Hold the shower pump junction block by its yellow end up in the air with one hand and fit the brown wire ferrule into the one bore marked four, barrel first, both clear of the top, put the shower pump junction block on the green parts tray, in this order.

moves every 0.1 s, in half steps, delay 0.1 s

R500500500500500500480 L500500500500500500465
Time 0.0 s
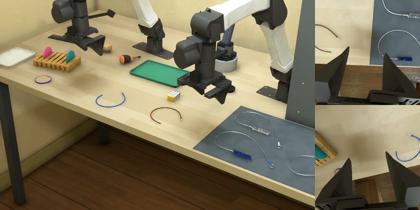C530 R447691677502600499575498434075 L545692596499600501575502434075

R510504490501502499500 L506496497501514501500
R527510476506506497500 L516492496501536504500
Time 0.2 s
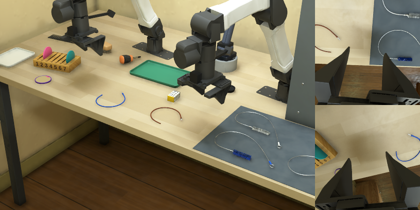C530 R447691677502600499575498434065 L545692596499600501575502434062

R546512453508506497500 L523490489503564506500
R569514430510506499500 L528488483501588507500
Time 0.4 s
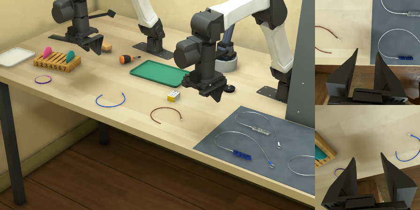C530 R448691676502600499575498434055 L546692595499600501571502430040

R589518410510502501500 L535488479503606506500
R607518400509500503500 L541486476503618506500
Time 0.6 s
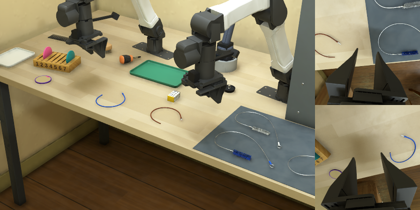C530 R453692671503600500575498434055 L547692594498600502558503418040

R620518402507500504500 L539484471504624507500
R628520404507500504500 L532482467503626508500
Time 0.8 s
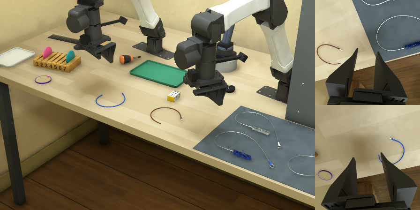C530 R461693663502600500577498437055 L549692592499600503535503407040

R635522412506500506500 L522482466503626508500
R641526414503500506500 L515484467503626508500
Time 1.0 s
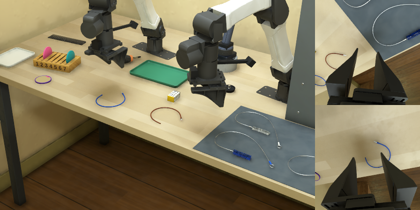C530 R471694655502600500579498439055 L551691590499600503510503401040

R647532420500500506500 L510486470503626508500
R649536426497500506500 L504486473503624508500
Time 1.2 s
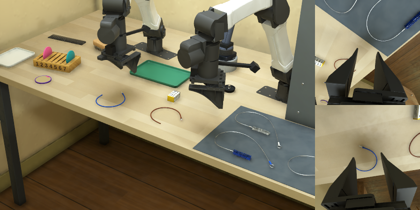C530 R483696649501600500581499442055 L551691587498600504482503402040

R647542434496498507500 L500486477503618508500
R641546443494498506500 L494486480503612508500
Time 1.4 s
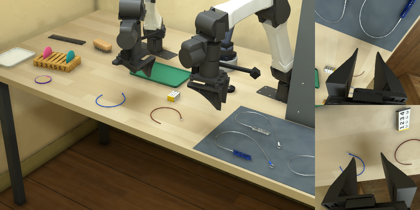C530 R495698645501600500583499444055 L551691584498600504457503410040

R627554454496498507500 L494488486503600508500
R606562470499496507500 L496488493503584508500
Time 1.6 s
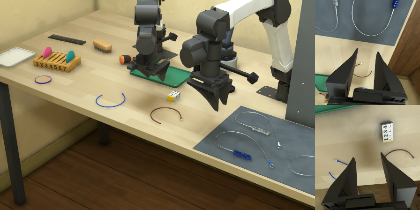C530 R506700643501600500585499447055 L550691582498600505436502423040

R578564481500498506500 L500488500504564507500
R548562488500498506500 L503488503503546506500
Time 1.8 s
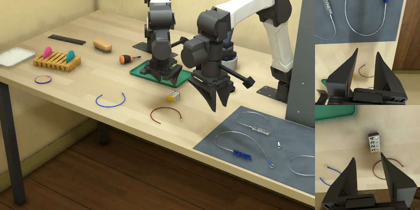C530 R515703642501600501586500449055 L550691581498600506423502436040

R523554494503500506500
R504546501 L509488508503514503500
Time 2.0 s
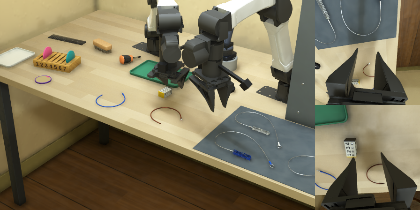C530 R520706641501600500587499451055 L549691580498600506417501445040

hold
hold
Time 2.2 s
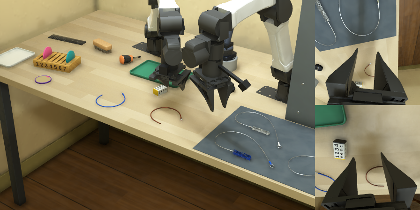C530 R520707641500600501587500451055 L549691580498600506415501448040

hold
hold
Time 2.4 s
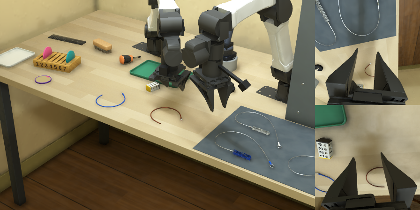C530 R520708641500600501587500451055 L549691580498600506415501448040

R466500500493522504500
R436476505482542504500
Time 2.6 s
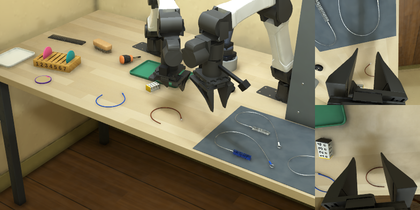C530 R520708641500600501587500451055 L549691580498600506415501448040

R401468526477560503500
R374454539470572504500
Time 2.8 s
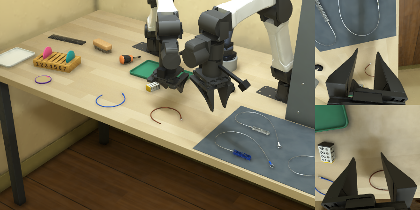C530 R517710644500600503583502445055 L549691580498600506415501448040

R377462542472566506500
R403488544480554506500
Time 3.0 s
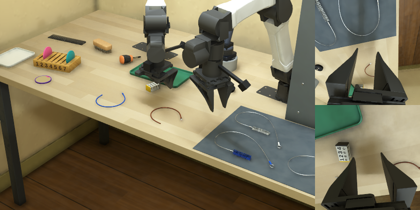C530 R507707649500600499573499431055 L549691580498600506415501448040

R442508536490534504500
R472516523496518504500
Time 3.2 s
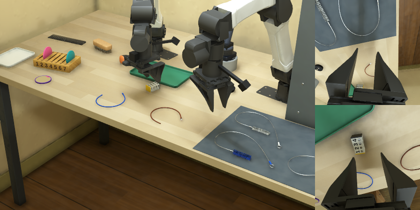C530 R500705654499600496563498422055 L549691580498600506415501448040

R489506506496508504500
R494494494
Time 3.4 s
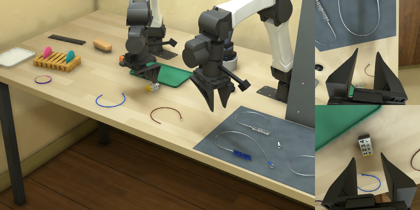C530 R498708657499600499560500420055 L549691580498600506415501448040

hold
hold
R490512493496500504500
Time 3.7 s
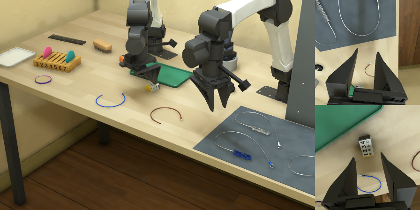C530 R498708657499600498560499420055 L549691580498600506415501448040

R484534493500496506500
R483546492
R483554492
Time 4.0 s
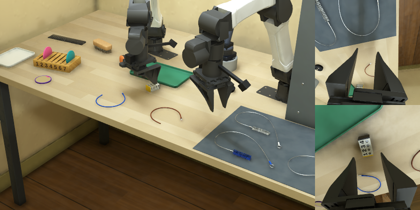C530 R498708656499600498560499420055 L549691580498600506415501448040

R484562496
R486562500504496504500
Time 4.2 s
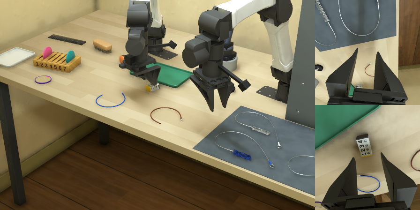C530 R497710655498600497560499420055 L549691580498600506415501448040

R486554503504496504500
R487546504
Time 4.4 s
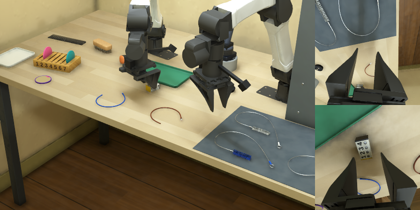C530 R497713655498600498561499420055 L549691580498600506415501448040

R487536504504498504500
hold
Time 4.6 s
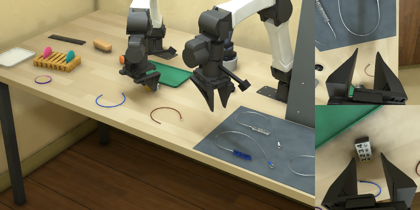C530 R497715655498600498561500421055 L549691580498600506415501448040

R487524504
hold
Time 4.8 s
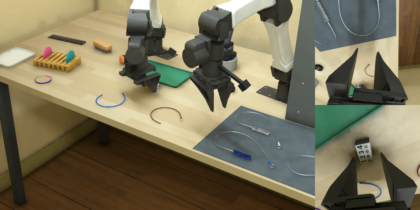C530 R497716656499600499561500421055 L549691580498600506415501448040

hold
R487522504504498504460
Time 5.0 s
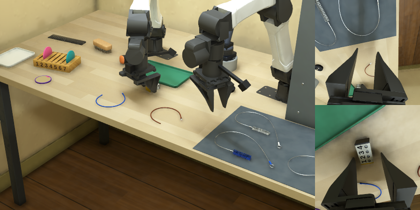C530 R497716656499600499561500421055 L549691580498600506415501448040

R487522504504498504460
R487522504504498504460
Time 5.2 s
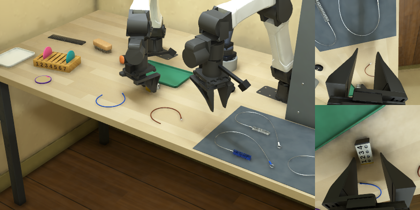C530 R497716656498600499561500421042 L549691580498600506415501448040

R487520504504498504475
hold
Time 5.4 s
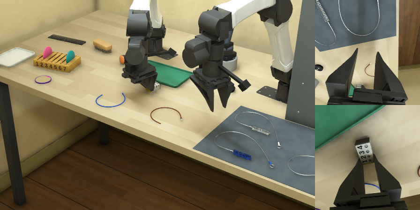C530 R497716656498600499561500421025 L549691580498600506415501448040

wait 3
R497484497501510499500 L476508519501514504500
R504448490497526492500 L442530530500526506500
R510416470489548483500 L406554553500542506500
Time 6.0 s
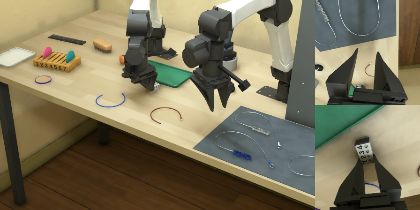C530 R497716656499600499561500421025 L548691581498600506414501449040

R510388448477570475500 L379576574500552506500
R507376428466584469500 L370592588500558503500
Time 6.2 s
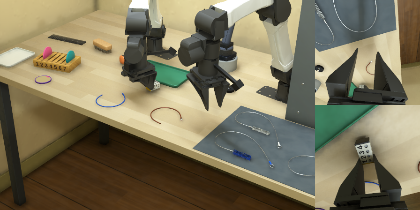C530 R497713655501600499554499416025 L543692584497600505410499457040

R502378418459590465500 L382600594497558500500
R495392419462590462500 L403596593496554501500
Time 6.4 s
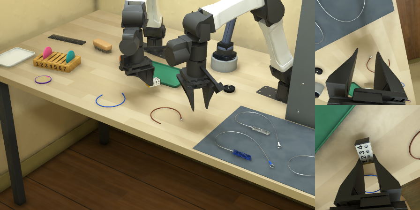C530 R497707650505599491537490408025 L533698592498600506405499470040

R488410421466590458500 L423588587494548500500
R481422422467588456500 L448582567496536499500
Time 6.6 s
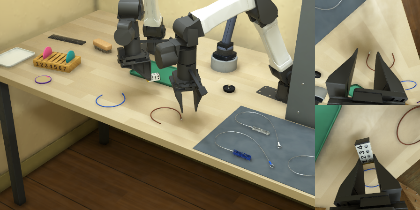C530 R496701647509598483517482403025 L526704600498600506401500483040

R474426424469586455500 L471576544497526497500
R470424434469582455500 L490562521497514494500
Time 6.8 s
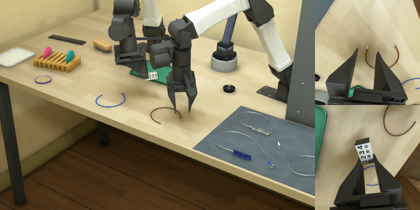C530 R494697642513596476496476403025 L522709606499600506400500492040

R467424445470578454500 L501544507497508494500
R467428456474568458500 L503528500
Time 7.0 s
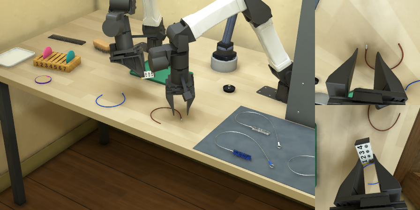C530 R492694638516593468476472407025 L522712608500600507400501495040

R467434465476556462500
R474442472480542472500
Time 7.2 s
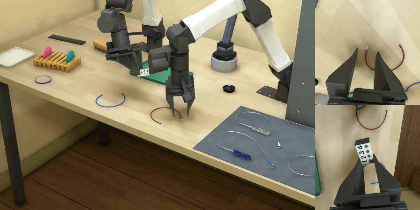C530 R489691636519591462459472413025 L522713608500600506400501495040

R480454480481530479500
R490464487486518486500
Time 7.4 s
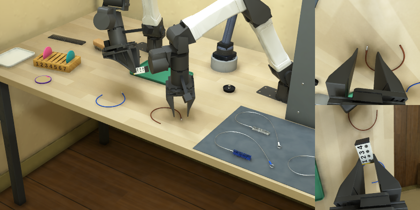C530 R486688634520588458449472418025 L522713608501600506400501495040

R496472493489510492500
R500476494490504496500
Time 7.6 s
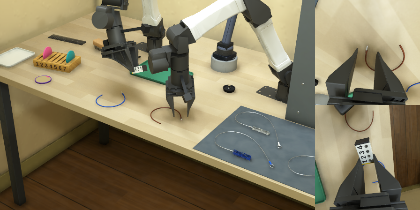C530 R485687634520587456445473421025 L522713608500600506400501495040

R501476496
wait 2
L501502501496494501476
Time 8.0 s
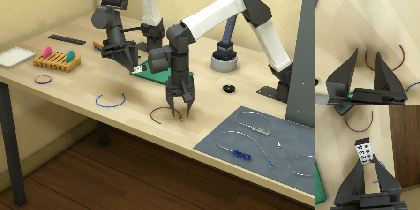C530 R485687634521587456445473421025 L522713608500600506400501495040

L501490507494486506500
L501494513494482509500
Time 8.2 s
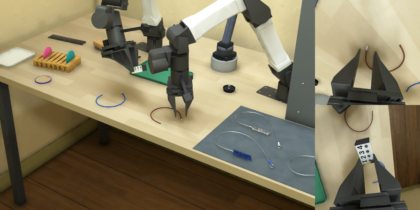C530 R485687634521587456445473421025 L522713608500600506400501495019

L499500516493482507500
L499518516494486503500
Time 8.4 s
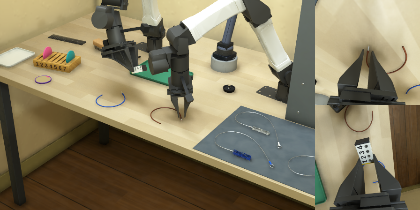C530 R485687634521587456445473421025 L523714609501600506400502491016

L496534513496490499500
L496536507
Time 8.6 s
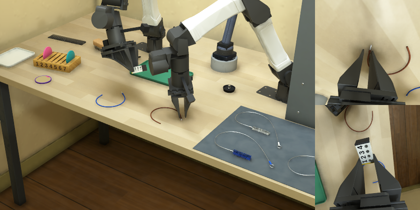C530 R485687634521587456445473421025 L523716611501600506401502489016

L499538504497494497500
L503540503497496494500
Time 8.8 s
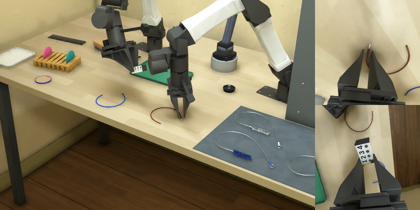C530 R485687634521587456445473421025 L523716612500600506401501488016

L506542503
L507540501499498493500
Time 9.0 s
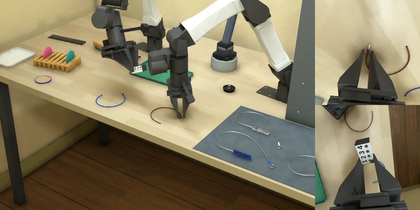C530 R485687634521587456445473421025 L522717612500600506401501487016

hold
hold
L490510501501498501500
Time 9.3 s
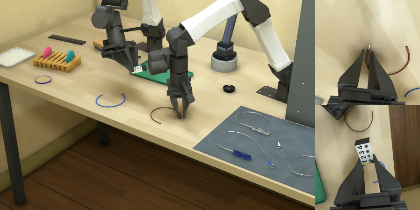C530 R485687634521587456445473421025 L522717612500600505401501487016

L476486502506500508500
L475482503506500511500
L477484506506500508500
L499500510507500501500
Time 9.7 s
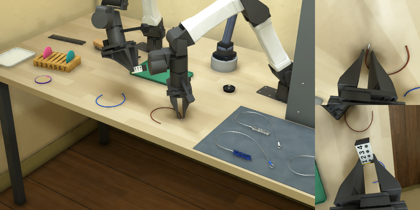C530 R485687634521587456445473421025 L522716611499600506401500486016

L521516513506500494500
L526518511506500491500
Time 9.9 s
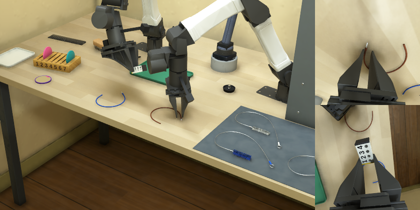C530 R485687634521587456445473421025 L521716612498600506401499486016

L526518511
hold
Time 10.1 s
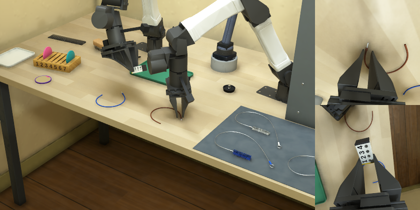C530 R485687634521587456445473421025 L522717612499600507401500486016

hold
L507502501501500499500
L499494496499500501484
L497492494
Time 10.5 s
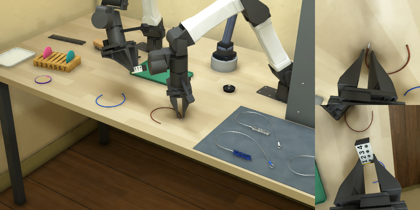C530 R485687634521587456445473421025 L522717612499600507401500486016

hold
hold
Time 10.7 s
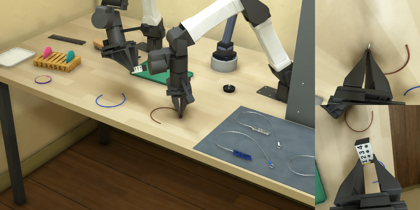C530 R485687634521587456445473421025 L522717612499600507401500486004

L497492497
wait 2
L501468501503490503500
L503444506506480503500
L501426504507462507500
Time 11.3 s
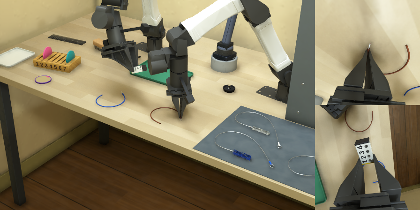C530 R485687634521587456445473421025 L522717612499600507401500486003

L493414501509446514500
L483414500509432523500
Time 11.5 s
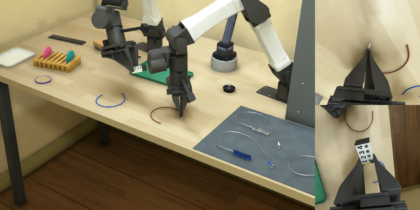C530 R485687634521587456445473421025 L523714612499600507402501482003

L473418502511420528500
L463424503514412531500
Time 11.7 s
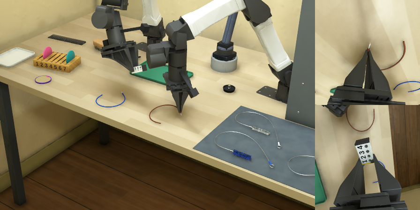C530 R485687634521587456445473421025 L521710612495600508405498470003

L455430506519408535500
L451434507521406535500
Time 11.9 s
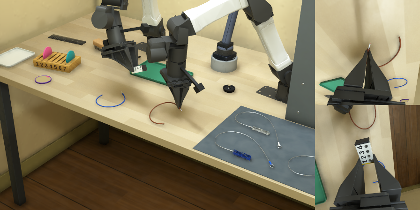C530 R485687634521587456445473421025 L520706612489599508412494454003

L448434510524404538500
L445432510527404538500
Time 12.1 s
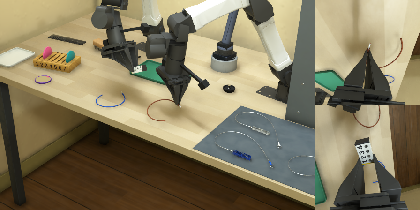C530 R485687634521587456445473421025 L519704612483598509423492437003

L441428512531406539500
L436426513534406539500
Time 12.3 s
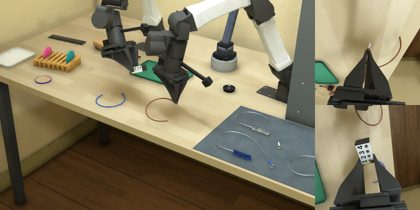C530 R485687634521587456445473421025 L517702613476597509438492422003

L432424515537408539500
L431420516541410538500
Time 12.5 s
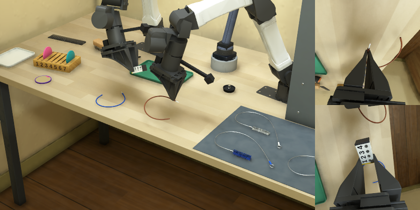C530 R485687634521587456445473421025 L514700614469595509455494411003

L429418517543412537500
L428414516545414536500
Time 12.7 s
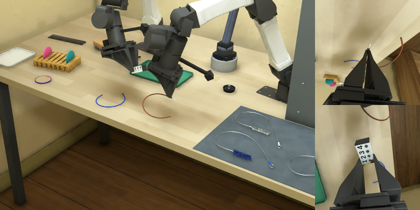C530 R485687634521587456445473421025 L511698614463592509474499403003

L428412516548416536500
L427408515551418536500
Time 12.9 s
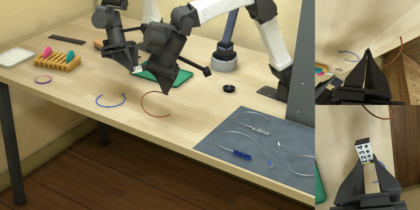C530 R485687634521587456445473421025 L508695615456590510493507401003

L427404515553420538500
L424400512554424539500
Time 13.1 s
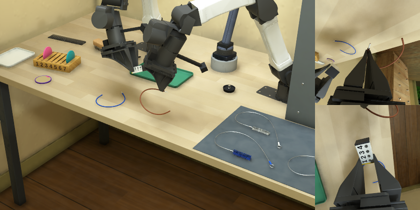C530 R485687634521587456445473421025 L505693617451586510511517402003

L425396510554428539500
R500476494 L429396509551434536500
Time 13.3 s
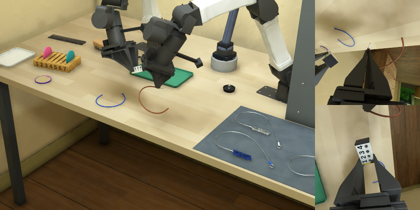C530 R485687634521587456445473421025 L501690617445583510526529408003

R501476493489502500500 L438400509548442534500
R514480500489500500500 L446406506544450529500
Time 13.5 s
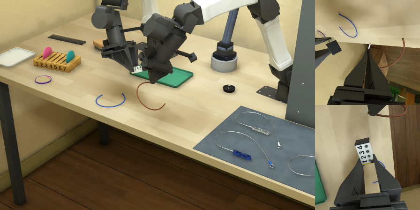C530 R485687634521587456445473421025 L497686618439578509538540417003

R528482505489498503500 L453408505540458528500
R535472501487494507500 L463414500533466527500
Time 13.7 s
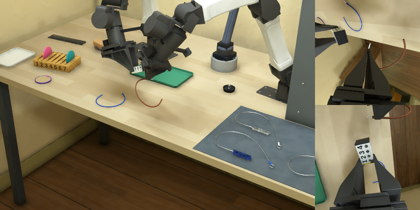C530 R485687634520587455445473421025 L494683619435575509546549427003

R535464490486492509500 L470420499527472524500
R523476483493492504500 L480438497521478521500
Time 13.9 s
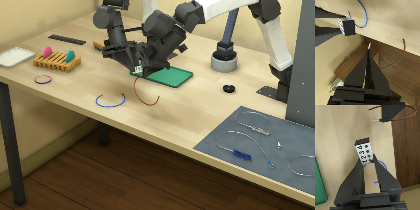C530 R488688635521587456446473421025 L492681619432573509551556435003

R506496486501494499500 L492456500517484514500
R493502487 L497470500
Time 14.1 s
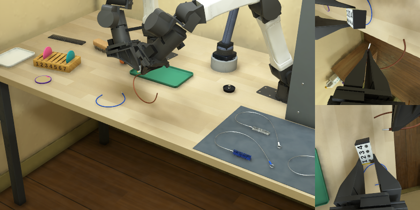C530 R491687635522587455448472419025 L491679619430571509553561441003

R491504486 L504478501507496507500
hold
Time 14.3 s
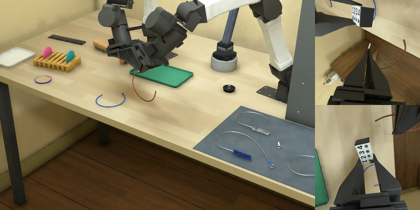C530 R490686634522586455448471420025 L490677618428569509554563445003

hold
hold
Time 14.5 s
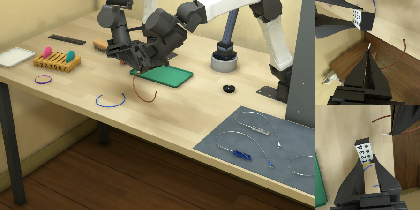C530 R490687633522587455448472419025 L490678619429569509555564446003

hold
L499476504500494508500
L493478510499488510500
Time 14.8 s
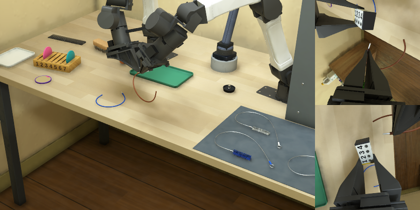C530 R490687633522587456448472419025 L490678619429569509555564446003

L494478517497486511500
L496476521497484511500
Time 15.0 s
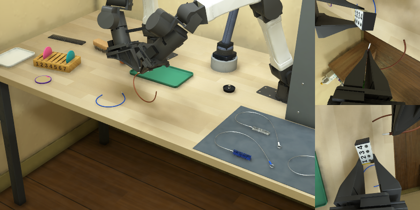C530 R490687633522587456448472419025 L490679619428569509555564447003

L497472528
L497470528
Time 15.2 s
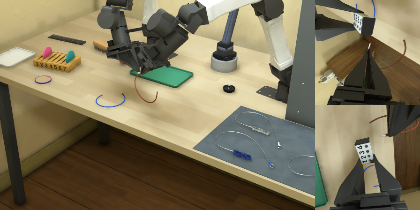C530 R490687633522587456448472419025 L490679621428569507557564448003

L500472523
L502476516496494510500
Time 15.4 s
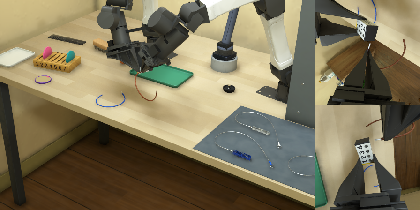C530 R490687633522587456448472419025 L491679624428569507557565449003

L501480507497496509500
L500480503
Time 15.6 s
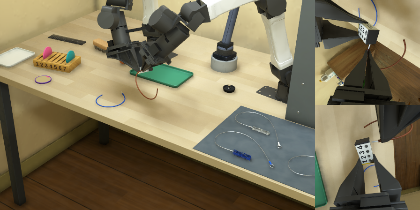C530 R490687633522587456448472419025 L491679625427569506557565449003

hold
hold
R497498497501504496500 L501484501499498504500
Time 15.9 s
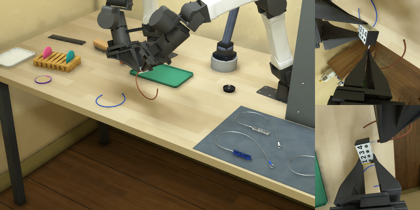C530 R490687633522587456448472419025 L491679625427568506557565449003

R496496496503508494500 L503490503
R494496494503512491500 L503492503499500501500
R496496493504514490500
L503492503
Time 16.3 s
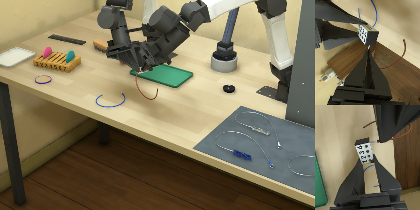C530 R490687633522587456447472420025 L491679625427568506557565449003

hold
hold
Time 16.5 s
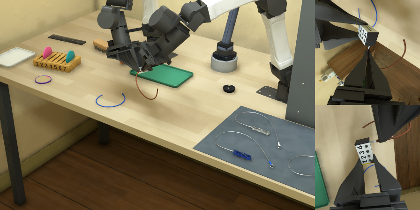C530 R490687633522587456445474421025 L491679625427568506557565449003

hold
R497498494501506496500
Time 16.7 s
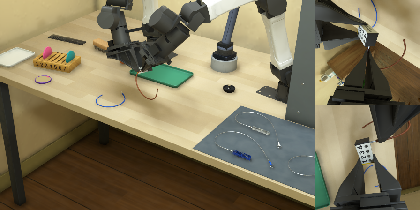C530 R490687633522587456444474421025 L491679625427568506557565449003

hold
hold
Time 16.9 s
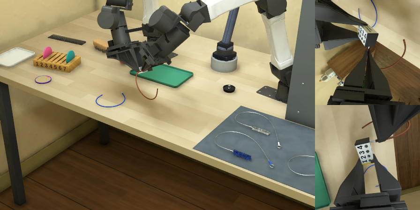C530 R490687633522587456444475421025 L491679625427568506557565449003

R497496497500502497500 L506488508496500504500
R497494497499500501500 L507486516494500506500
R494492494496500501500 L511490523496502504500
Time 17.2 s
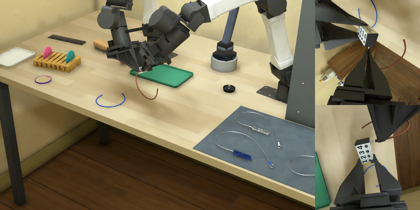C530 R490687633522587456443475422025 L491679625427568506557565449003

R489486486493502504500 L519498532499504501500
R476474470484506507500 L527514544507510493500
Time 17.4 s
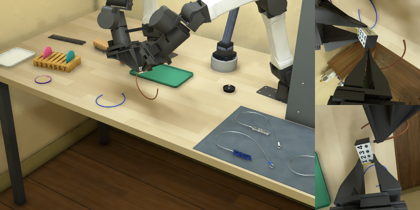C530 R490687633522587456443475422025 L491679627427569507556565449003

R463460452476510510500 L536526552514514483500
R460456449475512511500 L539530555515514482500
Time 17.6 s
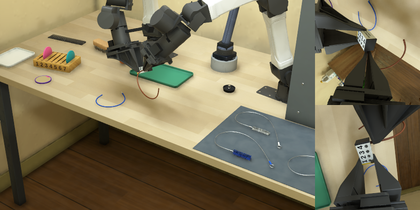C530 R490687633522587456443475422025 L492680628427568507556565448003

R463458452476510510500 L536530552
R473468465482508507500 L527522538510510487500
R481478476487504504500 L516514524506506491500
R484480479 L514512520504506493500
R484480479490504504500
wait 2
L519514524506506491513
L526512522504506490500
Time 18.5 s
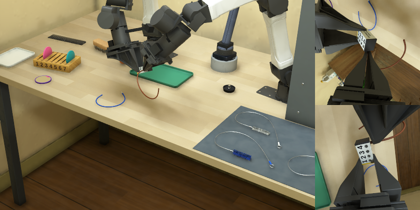C530 R490687633522587456443475422025 L492680628427568507556565448003

L538496510501506490500
R483480480 L555476487497504489500
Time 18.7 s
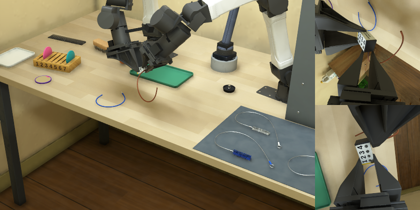C530 R490687633522587456443475422025 L492680628428569507556564448016

R484482482489502506500 L585476454491498477500
R486484483490498507500 L614486424487492465500
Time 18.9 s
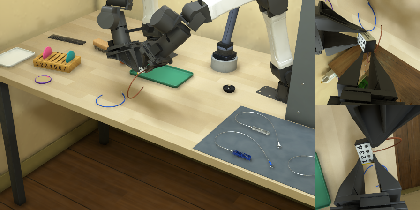C530 R490687633522587456443475422025 L493680628428569507556564448017

R494496492494488511500 L629510397487486451500
R509508503499474516500 L631532382487482445500
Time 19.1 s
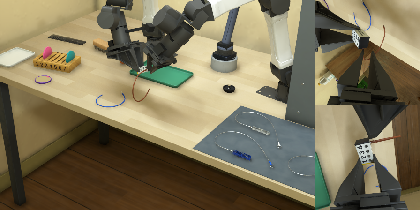C530 R490687633522587456444474421025 L498680624432573506560560448016

R523514517502456521500 L625548385490482442500
R538516532506442525500 L618560395493484442500
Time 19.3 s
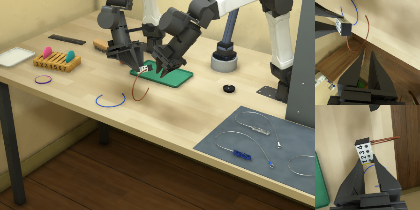C530 R490687633522587456446473420025 L506681615440580500569552450016

R551516545509426528500 L598560415497488449500
R561516558509414531500 L576552434500492460500
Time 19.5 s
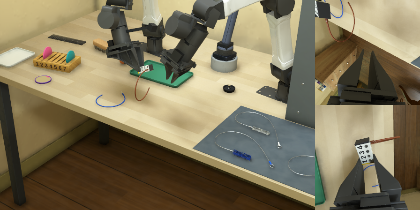C530 R492687634522588457456470416025 L514683607448585495577544453016

R561514563506404534500 L549530459
R557512568504396535500 L524510476500498486500
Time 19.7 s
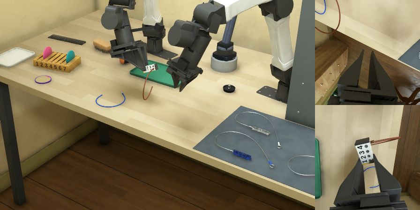C530 R496688637524589462473469409025 L520687601458590494582536456016

R553512569503392537500 L507500487499500493500
R547510569502390535500
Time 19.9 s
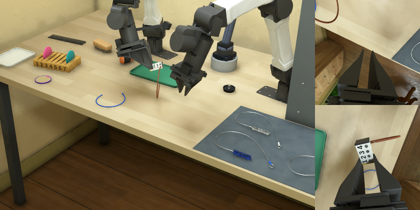C530 R501688641525591467495467406025 L522688599461592494584533457016

R543508570500388534500 L503506494
R537508570500388531500
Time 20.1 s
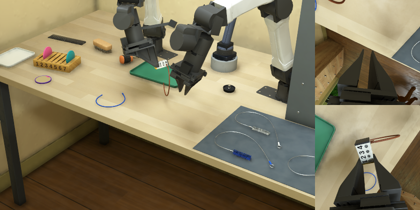C530 R505688644525593472520467408025 L522688599461592493584533457016

R527508569502388530500
R522508566502388527500
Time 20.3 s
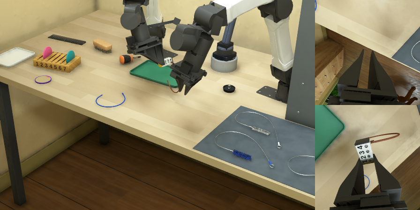C530 R509688649525594477544468416025 L522688599461592494584533457016

R513508564502386527500
R509508562502386524500
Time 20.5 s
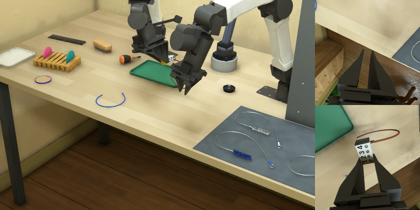C530 R512688653525595482565470430025 L522688599461592494584533457016

R505506555503386523500
R500504551503388520500
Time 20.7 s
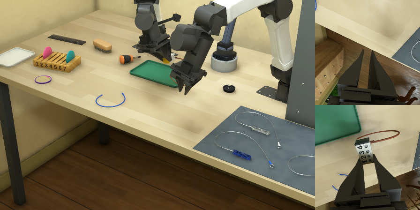C530 R513689657524596487581473448025 L522688599461592494584533457016

R499502544503390520500
R496500538503394517500
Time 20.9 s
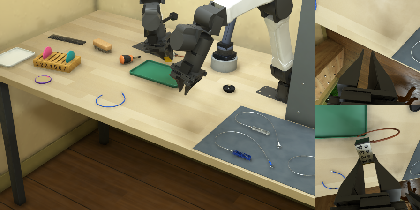C530 R515689660522597492592477470025 L522688599461592494584533457016

R496500533504400516500
R495500528506408514500
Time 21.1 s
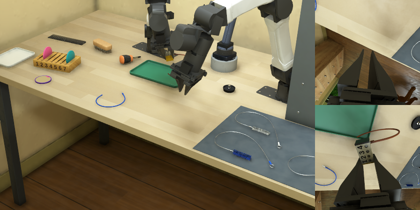C530 R516689662520598496598480493025 L522688599461592494584533457016

R494500523506416511500
R494500520506424511500
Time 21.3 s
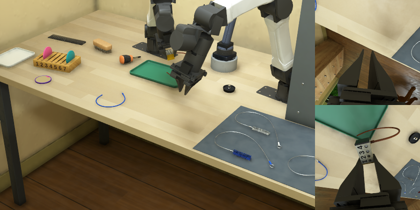C530 R516689664518598500597482514025 L522688599461592494584533457016

R494500517506434508500
R496498513506440508500
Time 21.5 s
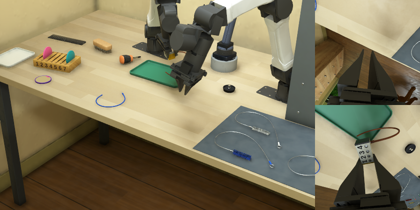C530 R517689666516599504594484530025 L522688599461592494584533457016

R496498510506450508500
R496498507506458508500
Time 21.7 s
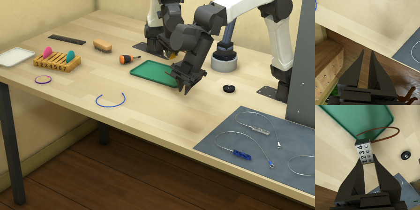C530 R517689667514599506589485543025 L522688599461592494584533457016

R496500504504466507500
R494500503504474507500
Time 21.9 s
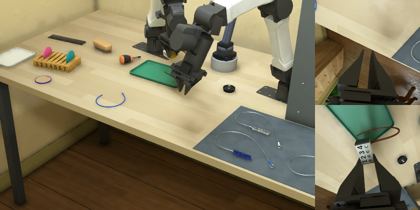C530 R517689667513599507585485551025 L522688599461592494584533457016

R496500501
hold
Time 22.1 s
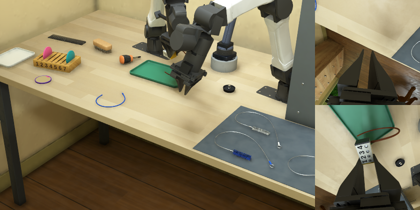C530 R518689667512599508582486556025 L522688599461592494584533457016

R497500500504492504500
hold
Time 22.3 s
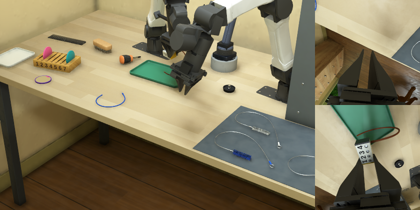C530 R518689667511599508580486558025 L522688599461592494584533457016

hold
R484498499499498504500
R472498500494498503500
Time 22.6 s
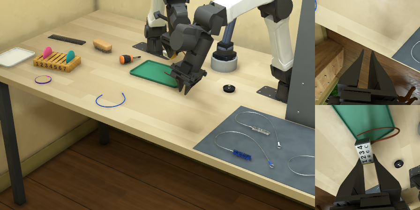C530 R518689667511599509580486558025 L522688599461592494584533457016

R455504506492500503500
R442514519489502503500
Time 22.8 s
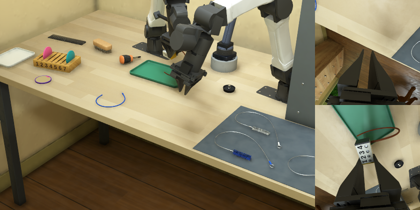C530 R517689667511599508580486558025 L522688599461592494584533457016

R432522534
R432528543489502503500
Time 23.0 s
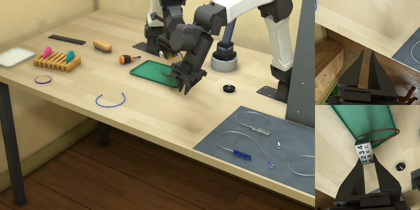C530 R513691670511599510581485557025 L522688599461592494584533457016

R439536547487500504500
R444546548487500504500
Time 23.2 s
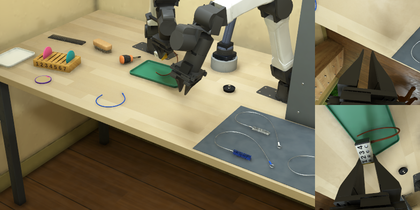C530 R508693674512599509582485555025 L522688599461592494584533457016

R448556547486500509500
R451560541483502511500
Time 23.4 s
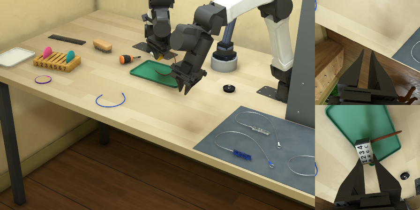C530 R505697680511599510583485554025 L522687599461592494584533457016

R454564533480506514500
R461566526477508517500
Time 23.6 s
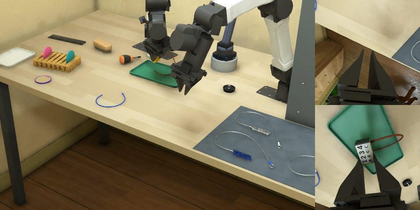C530 R502701685510599510584487553025 L522687599461592494584533457016

R472564517476506519500
R485558510475504520500
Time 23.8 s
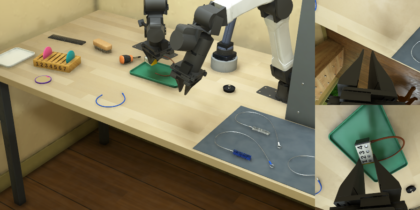C530 R500707689507599508585490552025 L522687599461592494584533457016

R500544500475494517500
R513530496477486514500
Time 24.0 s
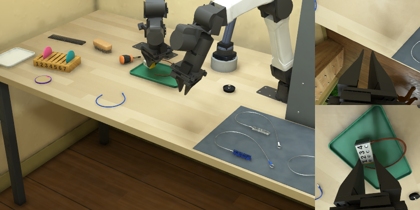C530 R499711692504600505585494552025 L522687599461592494584533457016

R517520491480482509500
R514516489484486507500
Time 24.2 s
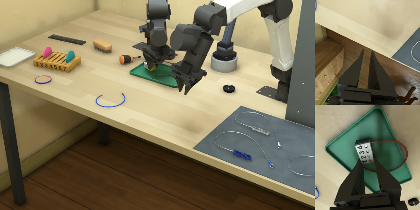C530 R500713693501600503583497556025 L522687599461592494584533457016

hold
R500508489490496504500
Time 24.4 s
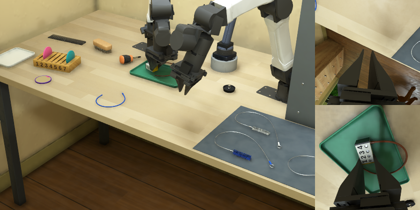C530 R502715693501600500581499559025 L522687599461592494584533457016

R497504492
hold
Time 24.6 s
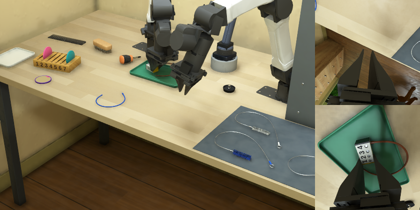C530 R502715693501600500580500560025 L522687599461592493584533457016

hold
R499500496496500501500
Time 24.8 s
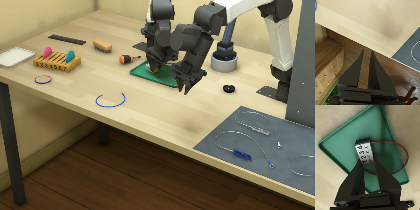C530 R502715693501600500580500560025 L522687599461592493584533457016

R500498497497500500527
R501496499499500499500
hold
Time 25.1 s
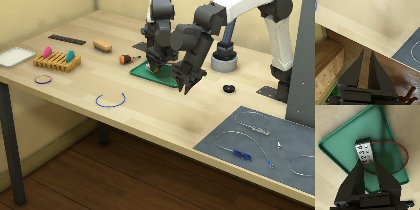C530 R502715693501600500580500560029 L522687599461592493584533457016

hold
R500492497
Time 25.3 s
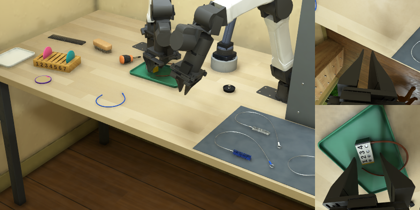C530 R502715693501600500580499560052 L522687599461592493584533457016

R501466496496500499500
R500436489494502500500
R490412468497514497500
R476396439501530496500
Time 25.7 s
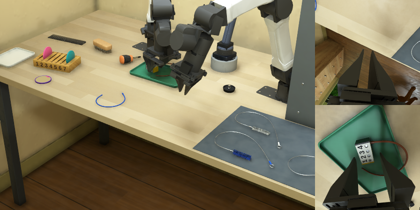C530 R502714693501600500580499560052 L522687599461592493584533457016

R453402417507546496500
R434426413514558494500
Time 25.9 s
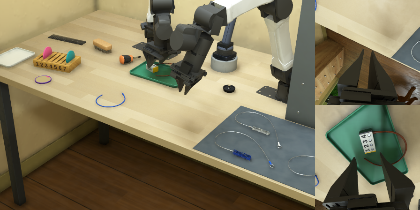C530 R501706688501600496582501557052 L522687599461592493584533457016

R436452431520556494500
R445468454518548493500
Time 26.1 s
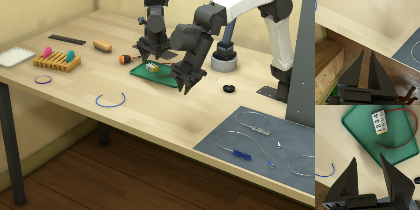C530 R496699678501600494589502546052 L522687599461592493584533457016

R467478482
R487486501514520491500
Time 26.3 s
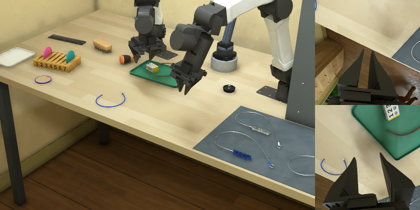C530 R490696672501600496594501534052 L522687599461592493584533457016

R503494511513512493500
hold
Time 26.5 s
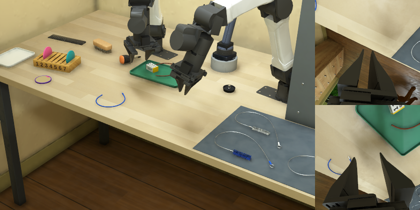C530 R487695670501600497596500529052 L522687599461592493584533457016

hold
hold
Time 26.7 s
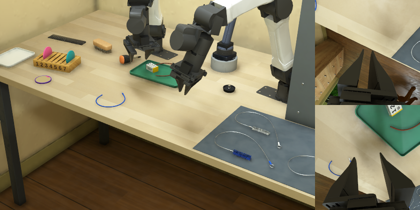C530 R488695671501600500596499528052 L522687599461592493584533457016

hold
hold
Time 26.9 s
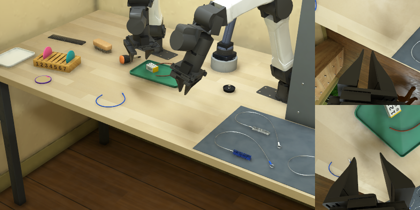C530 R488695671501600500596499528052 L522687599461592493584533457016

hold
hold
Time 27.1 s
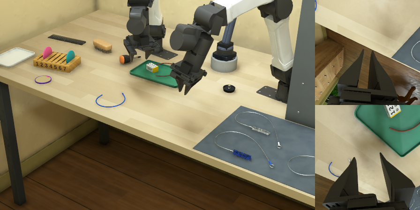C530 R488695672501600500596499527052 L522687599461592493584533457016

hold
hold
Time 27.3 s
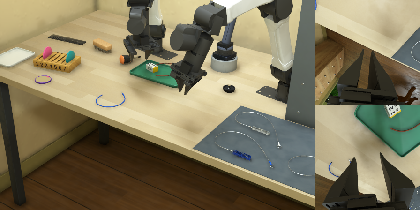C530 R488695672501600500596499527052 L522687599461592493584533457016

hold
hold
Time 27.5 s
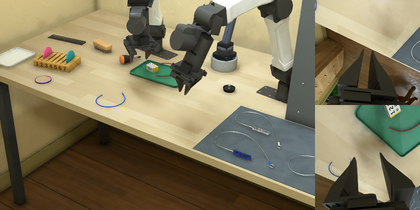C530 R488695672501600500596499527052 L522687599461592493584533457016

done
